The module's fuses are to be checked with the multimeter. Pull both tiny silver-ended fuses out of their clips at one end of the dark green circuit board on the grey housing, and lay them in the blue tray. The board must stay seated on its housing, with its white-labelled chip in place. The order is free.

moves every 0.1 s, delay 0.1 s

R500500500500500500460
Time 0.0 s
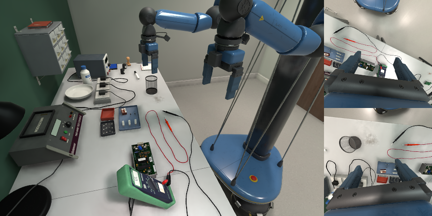C535 R489593459500600500548500412094e566538481 L547574373500600500548500412094e621540390

R500496495499500501460 L501498497500500501500
R499491486499501501460 L503495493499500502500
R498485474498503502460 L506490487497500504500
R496477463497504504460 L509486479496500507500
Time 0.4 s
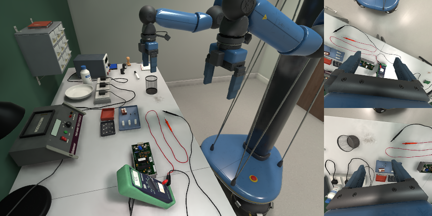C535 R488591455499600499547499412068e565538481 L548572371498600499548500412094e622541390

R496473456496504504467 L511484475496500508500
R497472454495504504500 L511484474496500508500
R496472454495504505500 L511483475496500508500
R496473455496504504500 L511483475496500508500
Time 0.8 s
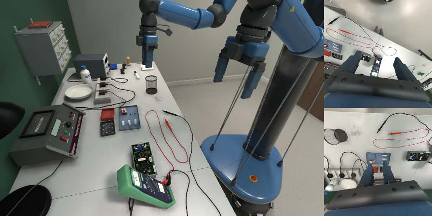C535 R487579436492599493541497409028e563536474 L553565360486599492548500412094e628543389

R495472455496504504500 L510483475495500508500
R495472454495504505500 L510483475495500508500
R496472454495504505500 L511483475496500508500
R496472455495504504500 L511482474496500508500
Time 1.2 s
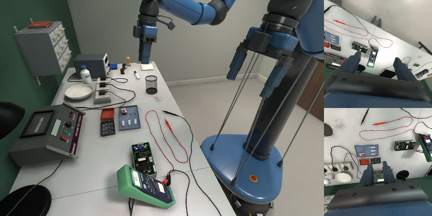C535 R485567415484598487536493407028e560531465 L558558349473595486548500412094e634544388

R496473455495504504500 L511482474495500508500
R496473454496504504500 L511483475495500508500
R496472455496504505500 L510483475496499508500
R496472455495504505500 L510483476496499508500
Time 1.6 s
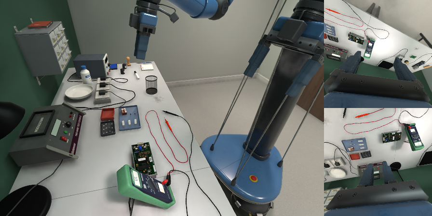C535 R484555395477596482530489405028e557524455 L563550338462590479548500412094e638545386

R496472455495504504500 L509485480496500507500
R496472456496504504500 L507489486497500505500
R497477463496503504500 L504494492498500503500
R497484473497502503500 L501498497
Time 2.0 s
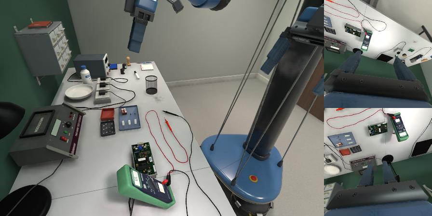C535 R483543375470593477525484405028e554515443 L567544330454585474548500412094e640545385

R498491485498502502500
R499496495
hold
hold
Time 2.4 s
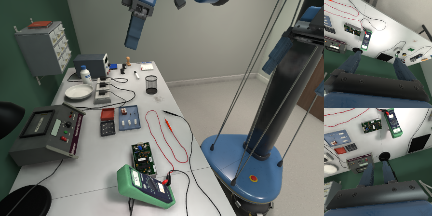C535 R482539369468591476524483404028e554510439 L567544330453585474548500412094e641545385

hold
L501501500
R501503500e500504500 L501503500e500504500
R501507500e500508500 L500507500e499508499
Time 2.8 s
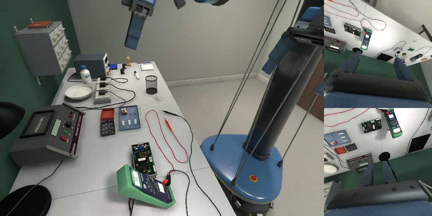C535 R482540369468591475524483404028e554510439 L567544330454585474548500412094e641545385

R500511500e500511500 L500510500e499511499
R499514500e500514500 L500514500e499514500
R500517500e500518500 L500517500e500518500
R500520500e500520500 L500520500e500520500
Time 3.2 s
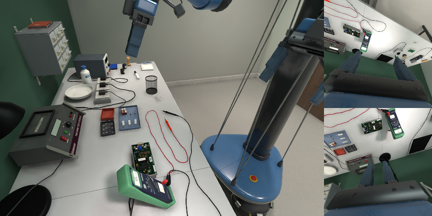C535 R482545369468591475524483404028e554515439 L567550330454585474548500412094e641550385

R500523500e500521500 L500523500e501521501
R500526500e501522501 L500526500e503521502
R501522501e501521501 L500523500e501520501
R501518501e500520500 L500519501e500520500
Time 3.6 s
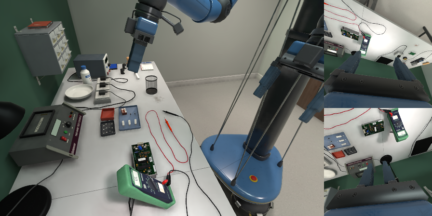C535 R482556369468591475524483404028e554524439 L567561330454585474548500412094e642560385

R500519500e500520500 L500519501e500520500
R500521500e500520500 L501520500e500520500
R500519500e500520500 L501519500e499520499
R500518500e500520500 L500518500e499520499
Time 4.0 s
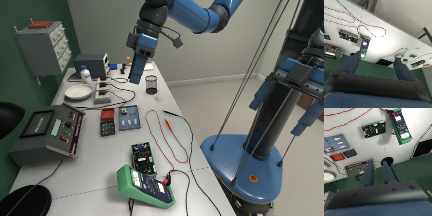C535 R483565369468591475524483404028e554534439 L567570330454585474548500412094e642569386

R500520500e500520500 L500520500e500520500
R500520500e500520500 L500520500e500520500
R501520500e500520500 L500520500e500520500
R500519500e500520500 L500519500e500520500
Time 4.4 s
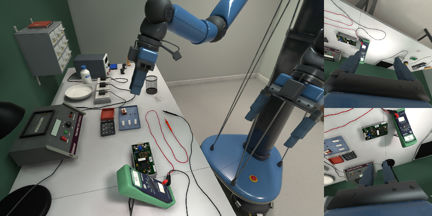C535 R482574369468591475524483404028e554543439 L567579330454585474548500412094e642578385

R500519500e500520500 L500519500e499520499
R500520500e500520500 L500520500e500521500
R500520500e500520500 L500520500e500520500
R500519500e500520500 L501519501e500520500
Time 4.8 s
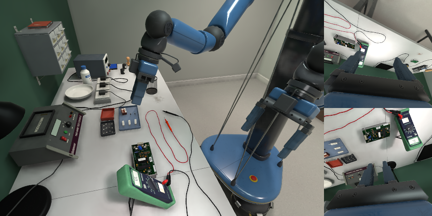C535 R482583369468591475524483404028e554552439 L567588330454585474548500412094e642587385

R501520501e500521500 L501520501e500520500
R501519501e500520500 L500520500e500520500
R500519500e500519500 L500519500e499519499
R500519500e500519500 L500519500e500520500
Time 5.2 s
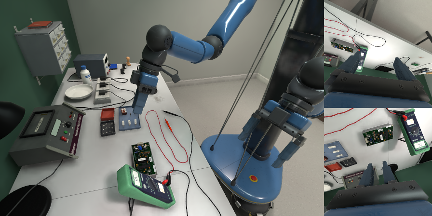C535 R483592369468591475524483404028e554561439 L567597330454585474548500412094e642596386

R500519500e500520500 L500519500e500520500
R500520500e500520500 L500520500e500520500
R500520500e500520500 L500520500e500520500
R500519500e500520500 L501519500e499520499
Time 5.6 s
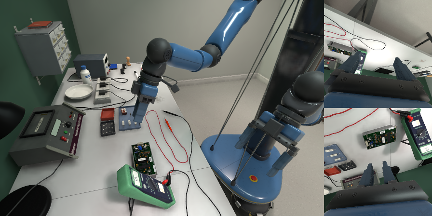C535 R482601369468591475524483404028e554569439 L567606330454585474548500412094e642605385

R500519500e500520500 L501519500e499520500
R500519500e500520500 L500519500e499520500
R501520500e500520500 L500520500e500520500
R501520500e500520500 L500520501e500520500
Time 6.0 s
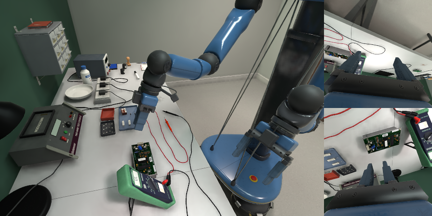C535 R482610369468591475524483404028e554578439 L567614330454585474548500412094e642614385

R500520500e500520500 L500520501e500520500
R500519501e500520500 L500519500e499520499
R500519501e500520500 L500520500e500520500
R500519500e500520500 L500519500e500520500
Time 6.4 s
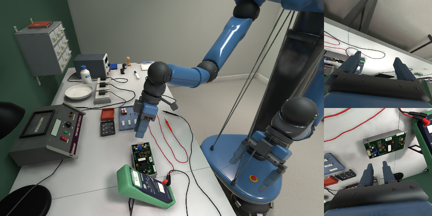C535 R483619369468591475524483404028e554588439 L567623330454585474548500412094e641623385

R500517500e499519499 L500516500e498519498
R500513500e499517499 L500513500e496518497
R500509500e499512499 L500509500e498513498
R500505500e500506500 L501505500e500507500
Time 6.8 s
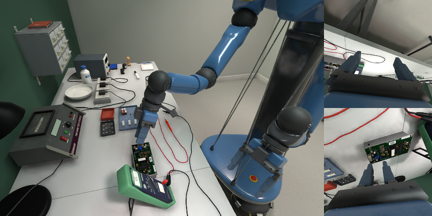C535 R482626369468591475524483404028e554596439 L567630330454585474548500412094e641631385

R501502500
hold
L500501500
hold
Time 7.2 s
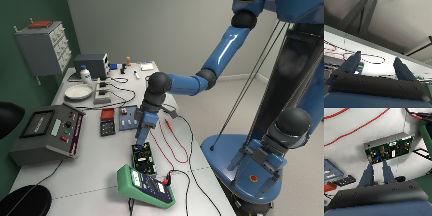C535 R483627369468591475524483404028e554598439 L567631330453585474548500412094e641633385

hold
R499501501498500501500
R499502503495501502500
R499503504491502504500
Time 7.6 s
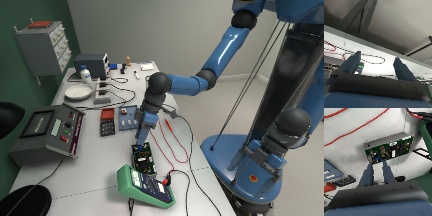C535 R482627369467590473524481405028e554598440 L567631330454585474548500412094e641633385

R498505505488503505500 L500500501
R497506506486504505500
R498505506485504506500
R498505505485503506500
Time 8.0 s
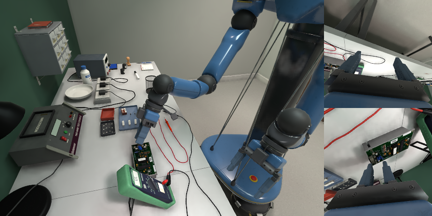C535 R481629372459581459521464409028e558608447 L567631330454585474548500412094e641633385

R498506506486503506500
R498506506487503505500
R498506504488503505500
R499506503492502504500
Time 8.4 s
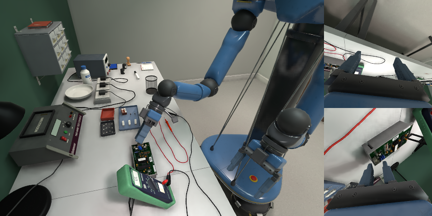C535 R480632374451568445520447417028e565617456 L567631330454585474548500412094e641633385

R500507502496501502500
R499505500
R500504500499500500500
R500502500
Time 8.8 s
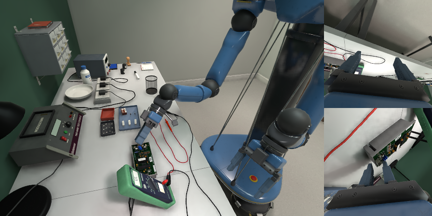C535 R480634375448563442520443420028e568621460 L567631330454585474548500412094e641633385

hold
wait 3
R501501500
hold
R501502501
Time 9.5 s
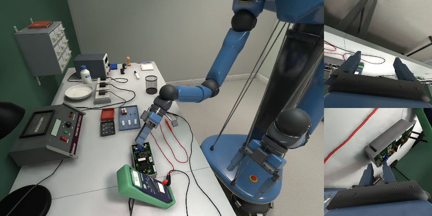C535 R480635375448563442520443421028e568621460 L567631330454585474548500412094e641633385

R502502501
R503501501
R504500501
R504500501
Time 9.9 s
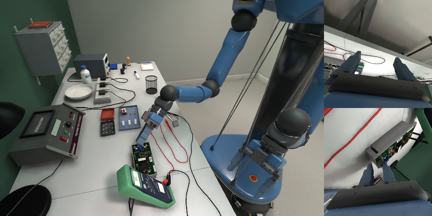C535 R481636375448563442520443421028e569621460 L567631330454585474548500412094e641633385

R504499501
R503498501
R501497500
R501495500502500501500
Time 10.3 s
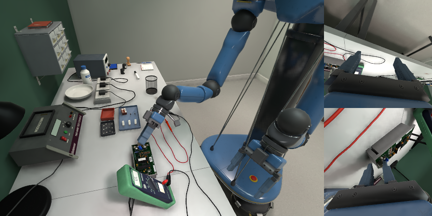C535 R483635375448563442520443421028e570622461 L567631330454585474548500412094e641633385

R501493499505500502500
R502493498509501505500
R504494498512501507500
R505496498514502507500
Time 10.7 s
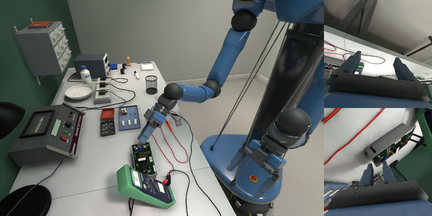C535 R483633375444565448523452415028e570621459 L567631330454585474548500412094e641633385

R505496497515502508500
R505496497515501508500
R505496497515501508500
R505497497516502508500
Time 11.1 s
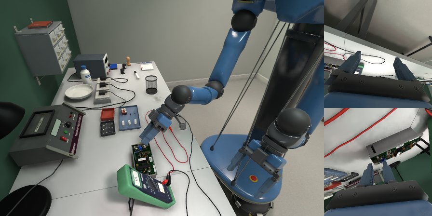C535 R486631374435567465525475407028e571619453 L567631330454585474548500412094e641633385

R506497497515502508500
R505498497512501507500
R503502498508501505500
R501503499504501502500
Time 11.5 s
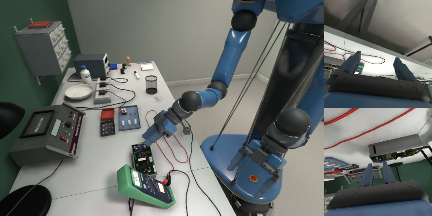C535 R488630372427565479525498403028e574617448 L567631330454585474548500412094e641633385

R501503500
hold
hold
hold
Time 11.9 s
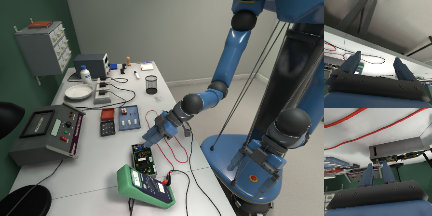C535 R488631372426564481524500403028e574617447 L567631330454585474548500412094e641633385

R500500500
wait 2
R500500500500500500481
R500502500
R500503500
R500504500
R500503499
R500502499
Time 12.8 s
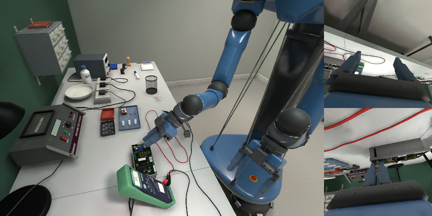C535 R488633372426565481524500403008e574617447 L567631330454585474548500412094e641633385

hold
hold
R501500501500500500497
hold
R500499500
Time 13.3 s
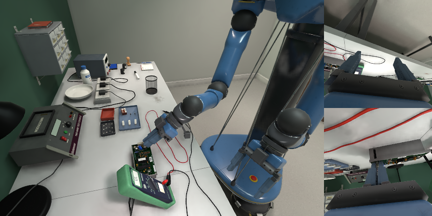C535 R488633372426565481524500403008e574617447 L567631330454585474548500412094e641633385

hold
hold
R500500500
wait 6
R500498500
R500496500
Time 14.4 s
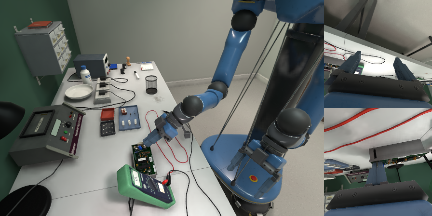C535 R488633372426564481524500403004e574617447 L567631330454585474548500412094e641633385

R500493500
R500492500501499499500
R499492500502499495500
R497494500502500491500
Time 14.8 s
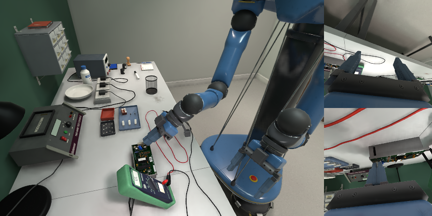C535 R488631372426565481525500403004e574616447 L567631330454585474548500412094e641633385

R496497499503501488500
R496498499503501485500
R495499499503500483500
R495499499504500483500
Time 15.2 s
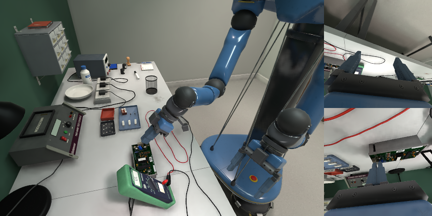C535 R486629372439578485524500403004e567609441 L567631330454585474548500412094e641633385

R495498500504500484500
R496498499503500484500
R496500499503500485500
R496500500503500487500
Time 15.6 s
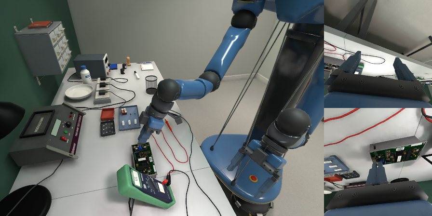C535 R484629371460591490524500403004e557597436 L567631330454585474548500412094e641633385

R497502501502500490500
R499504500501500495500
R499504499500500498500
R499503499
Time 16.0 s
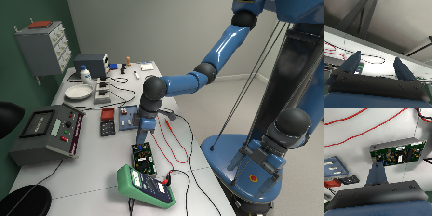C535 R483630371474596494524500403004e551587433 L567631330454585474548500412094e641633385

hold
hold
hold
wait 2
R500501500
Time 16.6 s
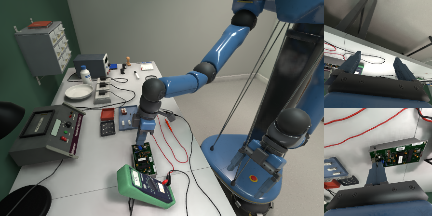C535 R483631371475597494524500403004e550587433 L567631330454585474548500412094e641633385

hold
R500502500
R499502500
R497501500
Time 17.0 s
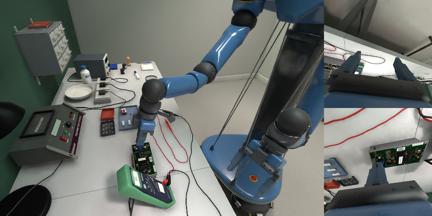C535 R482632371475597494524500403004e550587433 L567631330454585474548500412094e641633385

R496500500
R497500499
R497500499
hold
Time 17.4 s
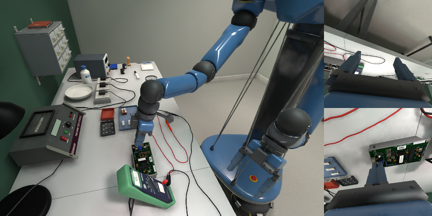C535 R481632370475597494524500403004e550585433 L567631330454585474548500412094e641633385

R500498501
R501495501
R502494500
R502494500
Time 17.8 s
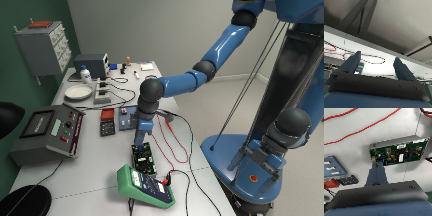C535 R481631371475597494524500403004e549585433 L567631330454585474548500412094e641633385

R501495500
hold
hold
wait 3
R500497503
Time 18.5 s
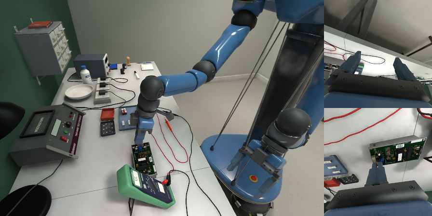C535 R481629371475597494524500403004e550585433 L567631330454585474548500412094e641633385

R498495507
R494495516500500502500
R490496526499500505500
R487500535498500508500
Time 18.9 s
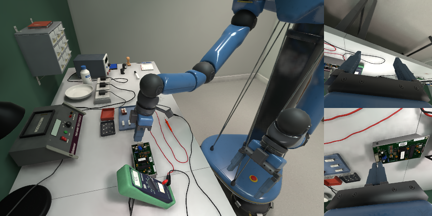C535 R480628374474596493524500403004e549588435 L567631330453585474548500412094e641633385

R484504540497500512500
R483506543497500515500
R483507544497500515500
R484507544497500515500
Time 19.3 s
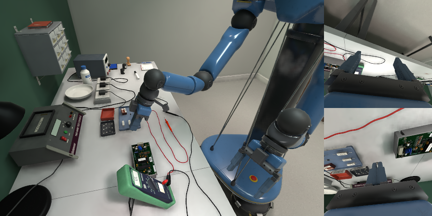C535 R473629391458590489525500403004e554604447 L567631330454585474548500412094e641633385

R483507544497500516500
R483507545497500516500
R484508544497500515500
R486510539497500512500
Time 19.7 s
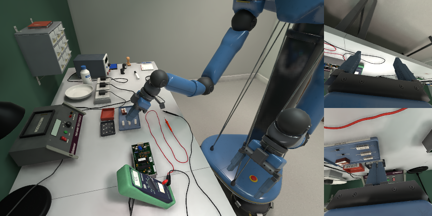C535 R465632411438577484525500403004e561618462 L567631330453585474548500412094e641633385

R488512533498500509500
R490514525
R493515517500500502500
R496512510
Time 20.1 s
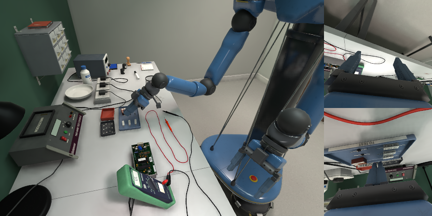C535 R459638426428567482525500403004e567625472 L567631330453585474548500412094e641633385

R499509504
R500505501
R500503500
hold
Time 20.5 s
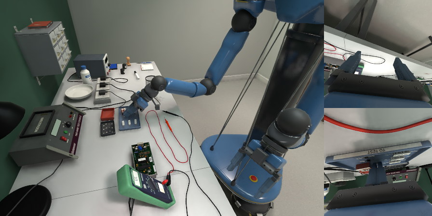C535 R458642428428567482525500403004e568626474 L567631330454585474548500412094e641633385

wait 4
R500499500
hold
hold
hold
R501499500500500500506
hold
R500500500
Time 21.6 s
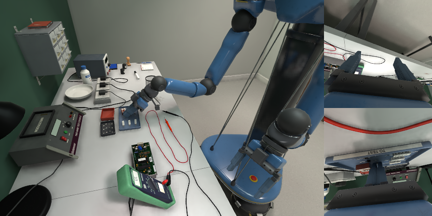C535 R458642428428567482525500403004e568626474 L567631330454585474548500412094e641633385

hold
hold
hold
hold
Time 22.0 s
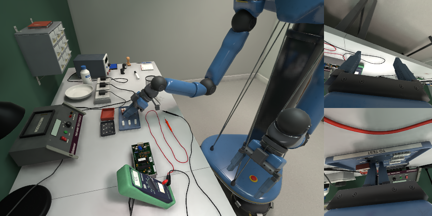C535 R458642428428567482525500403010e568626474 L567631330454585474548500412094e641633385

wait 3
R500497500
R500494499
R501487495
R503482490
R505480481500500498500
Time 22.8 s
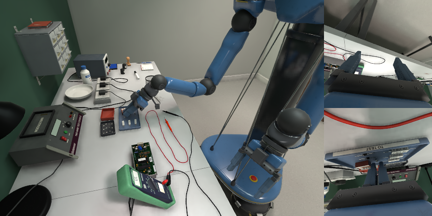C535 R458639427428567482525500403010e568625473 L567631330454585474548500412094e641633385

R507480472501500495500
R509484462502500492500
R510490454503500489500
R511493451503500487500
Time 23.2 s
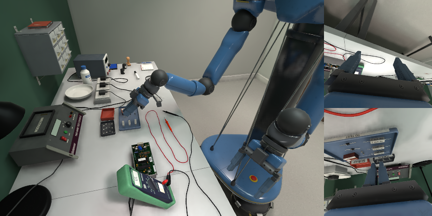C535 R461631415433572483525500403010e562620465 L567631330454585474548500412094e641633385

R512493451503500486500
R512493451503500486500
R511494451503500487500
R511497454502500489500
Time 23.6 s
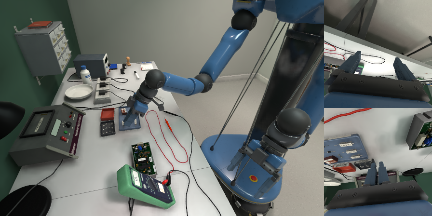C535 R467628393449585487525500403010e554606449 L567631330454585474548500412094e641633385

R511499457501500491500
R509504464501500495500
R507507471
R506510480
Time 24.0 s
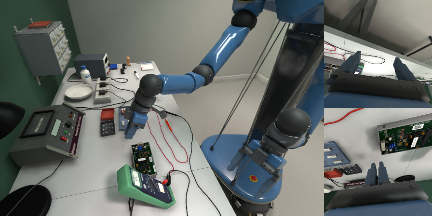C535 R471628375460591491524501403010e550590436 L567631330454585474548500412094e641633385

R504510488
R501508495
R499504499
R500502501
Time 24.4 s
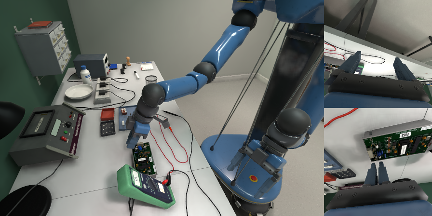C535 R473632368460591491524501403010e550586433 L567631330454585474548500412094e641633385

R500501501
hold
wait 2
R500500500
R500501500
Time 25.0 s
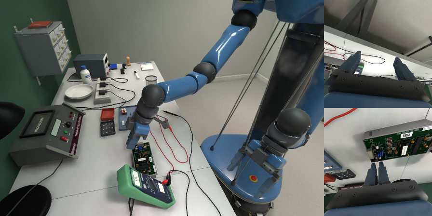C535 R473633369460591490525500403010e550587433 L567631330454585474548500412094e641633385

R500502500
R501502500
R501502500
R500502500
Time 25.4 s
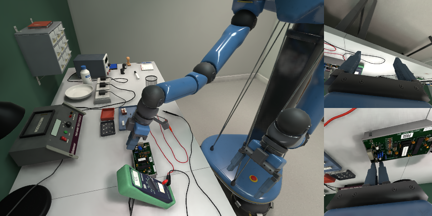C535 R473634368460591490525500403010e550587433 L567631330454585474548500412094e641633385

hold
hold
hold
R501500500500500499497
hold
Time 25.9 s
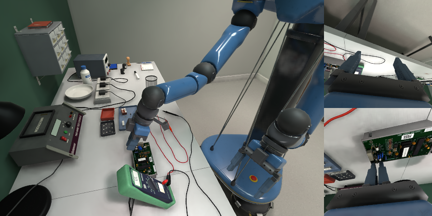C535 R473635368460591490525500403010e550587433 L567631330454585474548500412094e641633385

R500499501500500500500
hold
hold
R500500500500500500497
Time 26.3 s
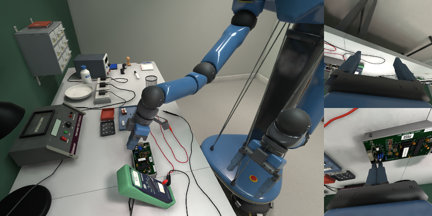C535 R473634369461591490525500403004e550587433 L567631330454585474548500412094e641633385

hold
hold
R500500500500500500506
hold
hold
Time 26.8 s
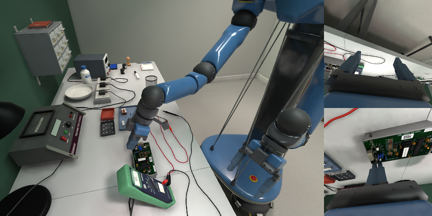C535 R473634369461591490525500403003e550587433 L567631330454585474548500412094e641633385

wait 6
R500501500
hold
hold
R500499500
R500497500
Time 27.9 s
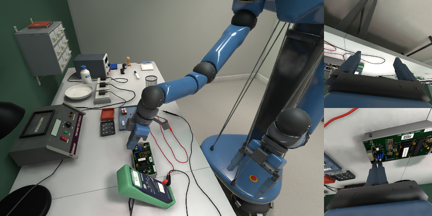C535 R473634369461591490525500403004e550587433 L567631330453585474548500412094e641633385

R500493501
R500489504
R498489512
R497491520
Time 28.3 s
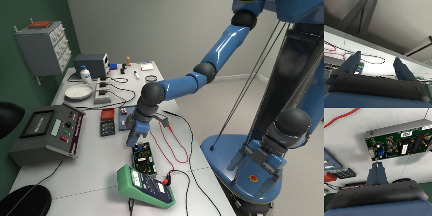C535 R473631370461591490525500403004e550587434 L567631330454585474548500412094e641633385

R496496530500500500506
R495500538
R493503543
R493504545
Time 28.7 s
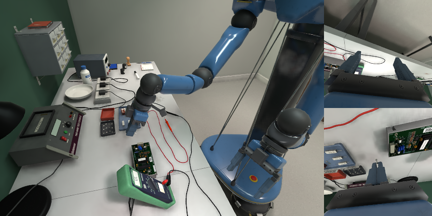C535 R471630384460591490525500403005e550596441 L567631330453585474548500412094e641633385

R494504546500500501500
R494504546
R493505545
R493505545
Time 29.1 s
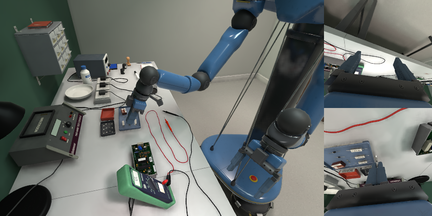C535 R467632405459591490525500403001e551607453 L567631330453585474548500412094e641633385

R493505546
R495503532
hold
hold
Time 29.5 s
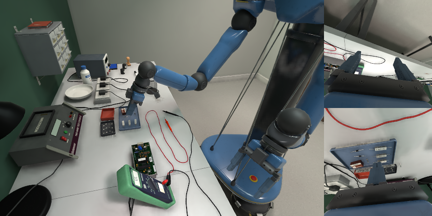C535 R464633420460591489525500403000e552612463 L567631330454585474548500412094e641633385

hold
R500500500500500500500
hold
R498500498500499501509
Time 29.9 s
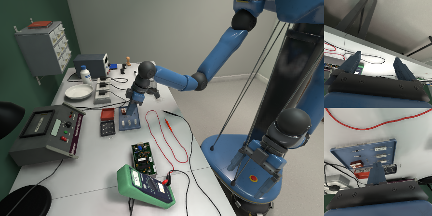C535 R464634420460591490525500403000e552612463 L567631330454585474548500412094e641633385

R495500492499499502500
R490500484498497504500
R485501475498495506500
R482502469498495507500
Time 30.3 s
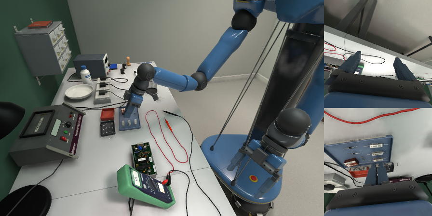C535 R461634415456589486528499404009e551611461 L567631330454585474548500412094e641633385

R480502467498494508500
R480501468497494509500
R481502468497494508500
R483503473498495507500
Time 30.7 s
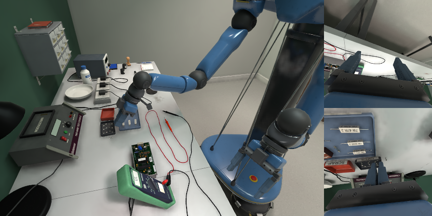C535 R453635400448583479537500407009e549606456 L567631330454585474548500412094e641633385

R486505480498497505500
R490508486
R492509491499499501500
R494508495
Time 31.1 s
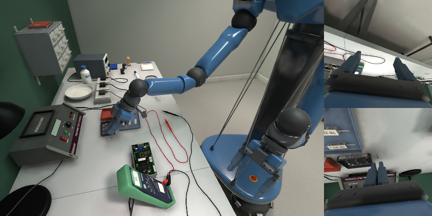C535 R447638392444579475540500408009e546601452 L567631330454585474548500412094e641633385

R496505497
R498502499
hold
R500500500
hold
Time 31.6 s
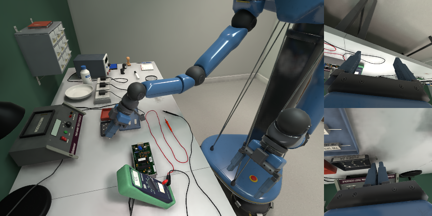C535 R446640391444579475541500409009e544598451 L567631330454585474548500412094e641633385

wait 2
R501500500
R501502500
R500504500
R500505500
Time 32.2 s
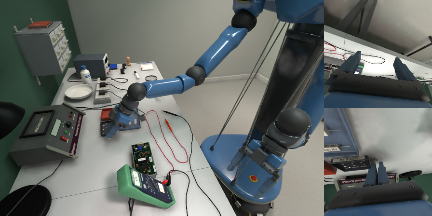C535 R446641391444579475541500409009e544598451 L567631330454585474548500412094e641633385

R500504500
R500504500
R500504500
hold
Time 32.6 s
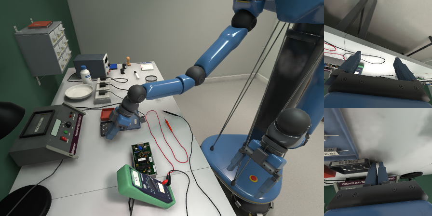C535 R446643391444579475541500409009e544598451 L567631330454585474548500412094e641633385

R500501501
hold
R500500500
hold
R500499500500500500497
hold
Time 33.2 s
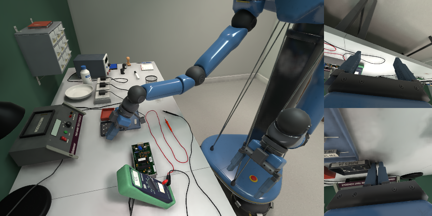C535 R446644391444579475541500409009e544598451 L567631330454585474548500412094e641633385

hold
hold
hold
R500500500500500500497
hold
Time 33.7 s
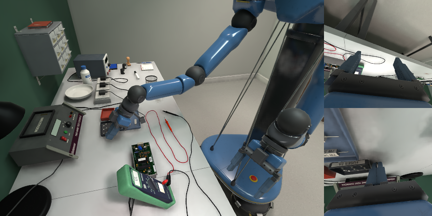C535 R446644391444579475541500409004e544598451 L567631330454585474548500412094e641633385

hold
R500500500500500500506
hold
hold
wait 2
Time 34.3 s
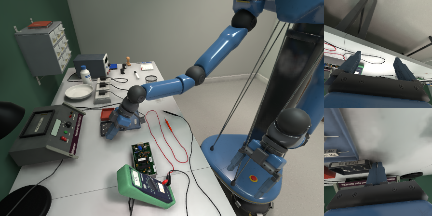C535 R446644391444579475541500409004e544598451 L567631330454585474548500412094e641633385

hold
R500497500
R500494500
R501490500
R501486501
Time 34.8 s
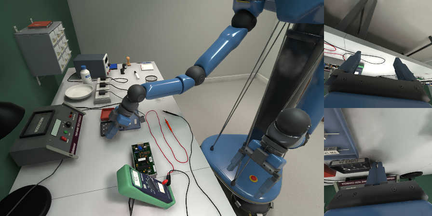C535 R446642391444579475541500409004e544598451 L567631330454585474548500412094e641633385

R502484504
R503485510
R506488519500501500500
R508491526500502500500
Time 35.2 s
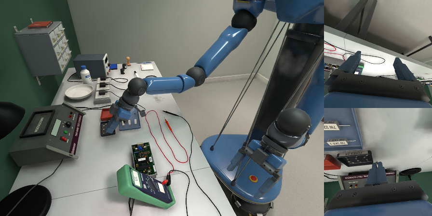C535 R447636394444579475541500409004e545600452 L567631330454585474548500412094e641633385

R510494532500503500500
R511498537501504500500
R512500539501505500500
R512501540500505500500
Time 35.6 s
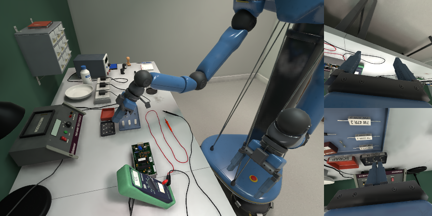C535 R451634409443579478536500407004e550609460 L567631330454585474548500412094e641633385

R513501539500504500500
R513501539500504500500
R512501539500505500500
R511502538500505500500
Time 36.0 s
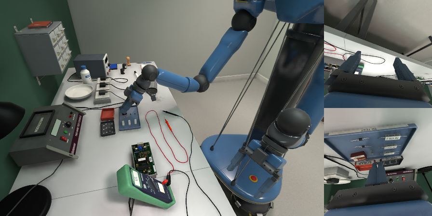C535 R456634427441579482529500404004e557618469 L567631330453585474548500412094e641633385

R510506534
R509510529501502500500
R507513521
R505514515500501500500
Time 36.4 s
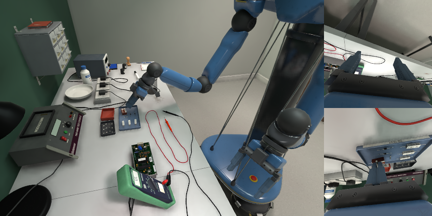C535 R460637441440579485525500403004e563623476 L567631330453585474548500412094e641633385

R503512509
R501509504
R500506501
R500503500
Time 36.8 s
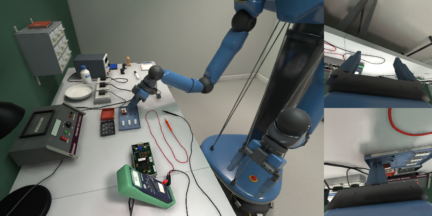C535 R461642444440579485525500403004e566626479 L567631330454585474548500412094e641633385

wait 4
R500499500500500500510
R500499500500500500506
hold
hold
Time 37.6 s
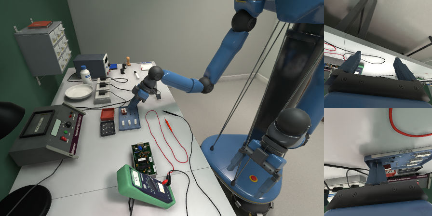C535 R461643444440579485525500403004e566626479 L567631330454585474548500412094e641633385

hold
hold
hold
hold
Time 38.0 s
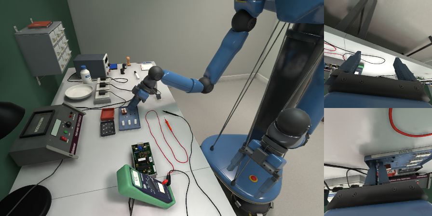C535 R461643444440579485525500403010e566626479 L567631330454585474548500412094e641633385

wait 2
R500498500
R501496500
R502490501
R505485502
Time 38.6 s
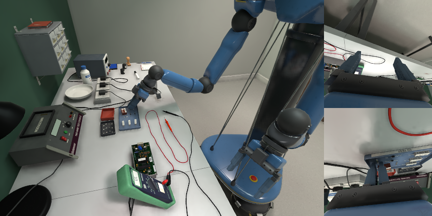C535 R461641444440579485525500403010e566626479 L567631330454585474548500412094e641633385

R510478505
R514473507
R516470509
R516471509
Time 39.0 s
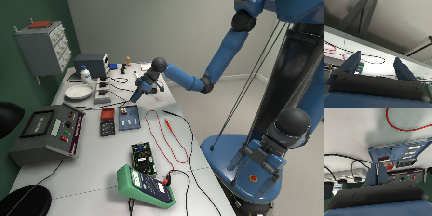C535 R466631447440579485525500403010e566626479 L567631330454585474548500412094e641633385

R512478506
R508486504
R504493502
hold
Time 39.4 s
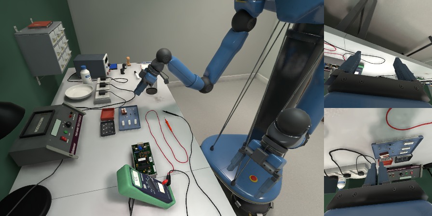C535 R471622450440579485525500403010e566626479 L567631330454585474548500412094e641633385

hold
hold
hold
hold
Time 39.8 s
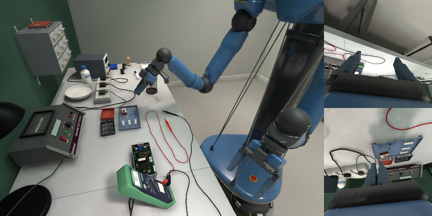C535 R471622450440579485525500403010e566625479 L567631330454585474548500412094e641633385

hold
hold
hold
hold
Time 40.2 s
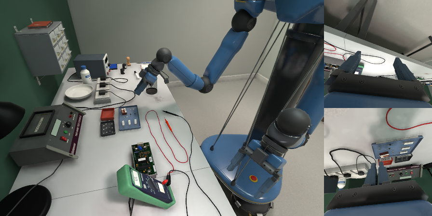C535 R471622450440579485525500403010e566625479 L567631330454585474548500412094e641633385

done
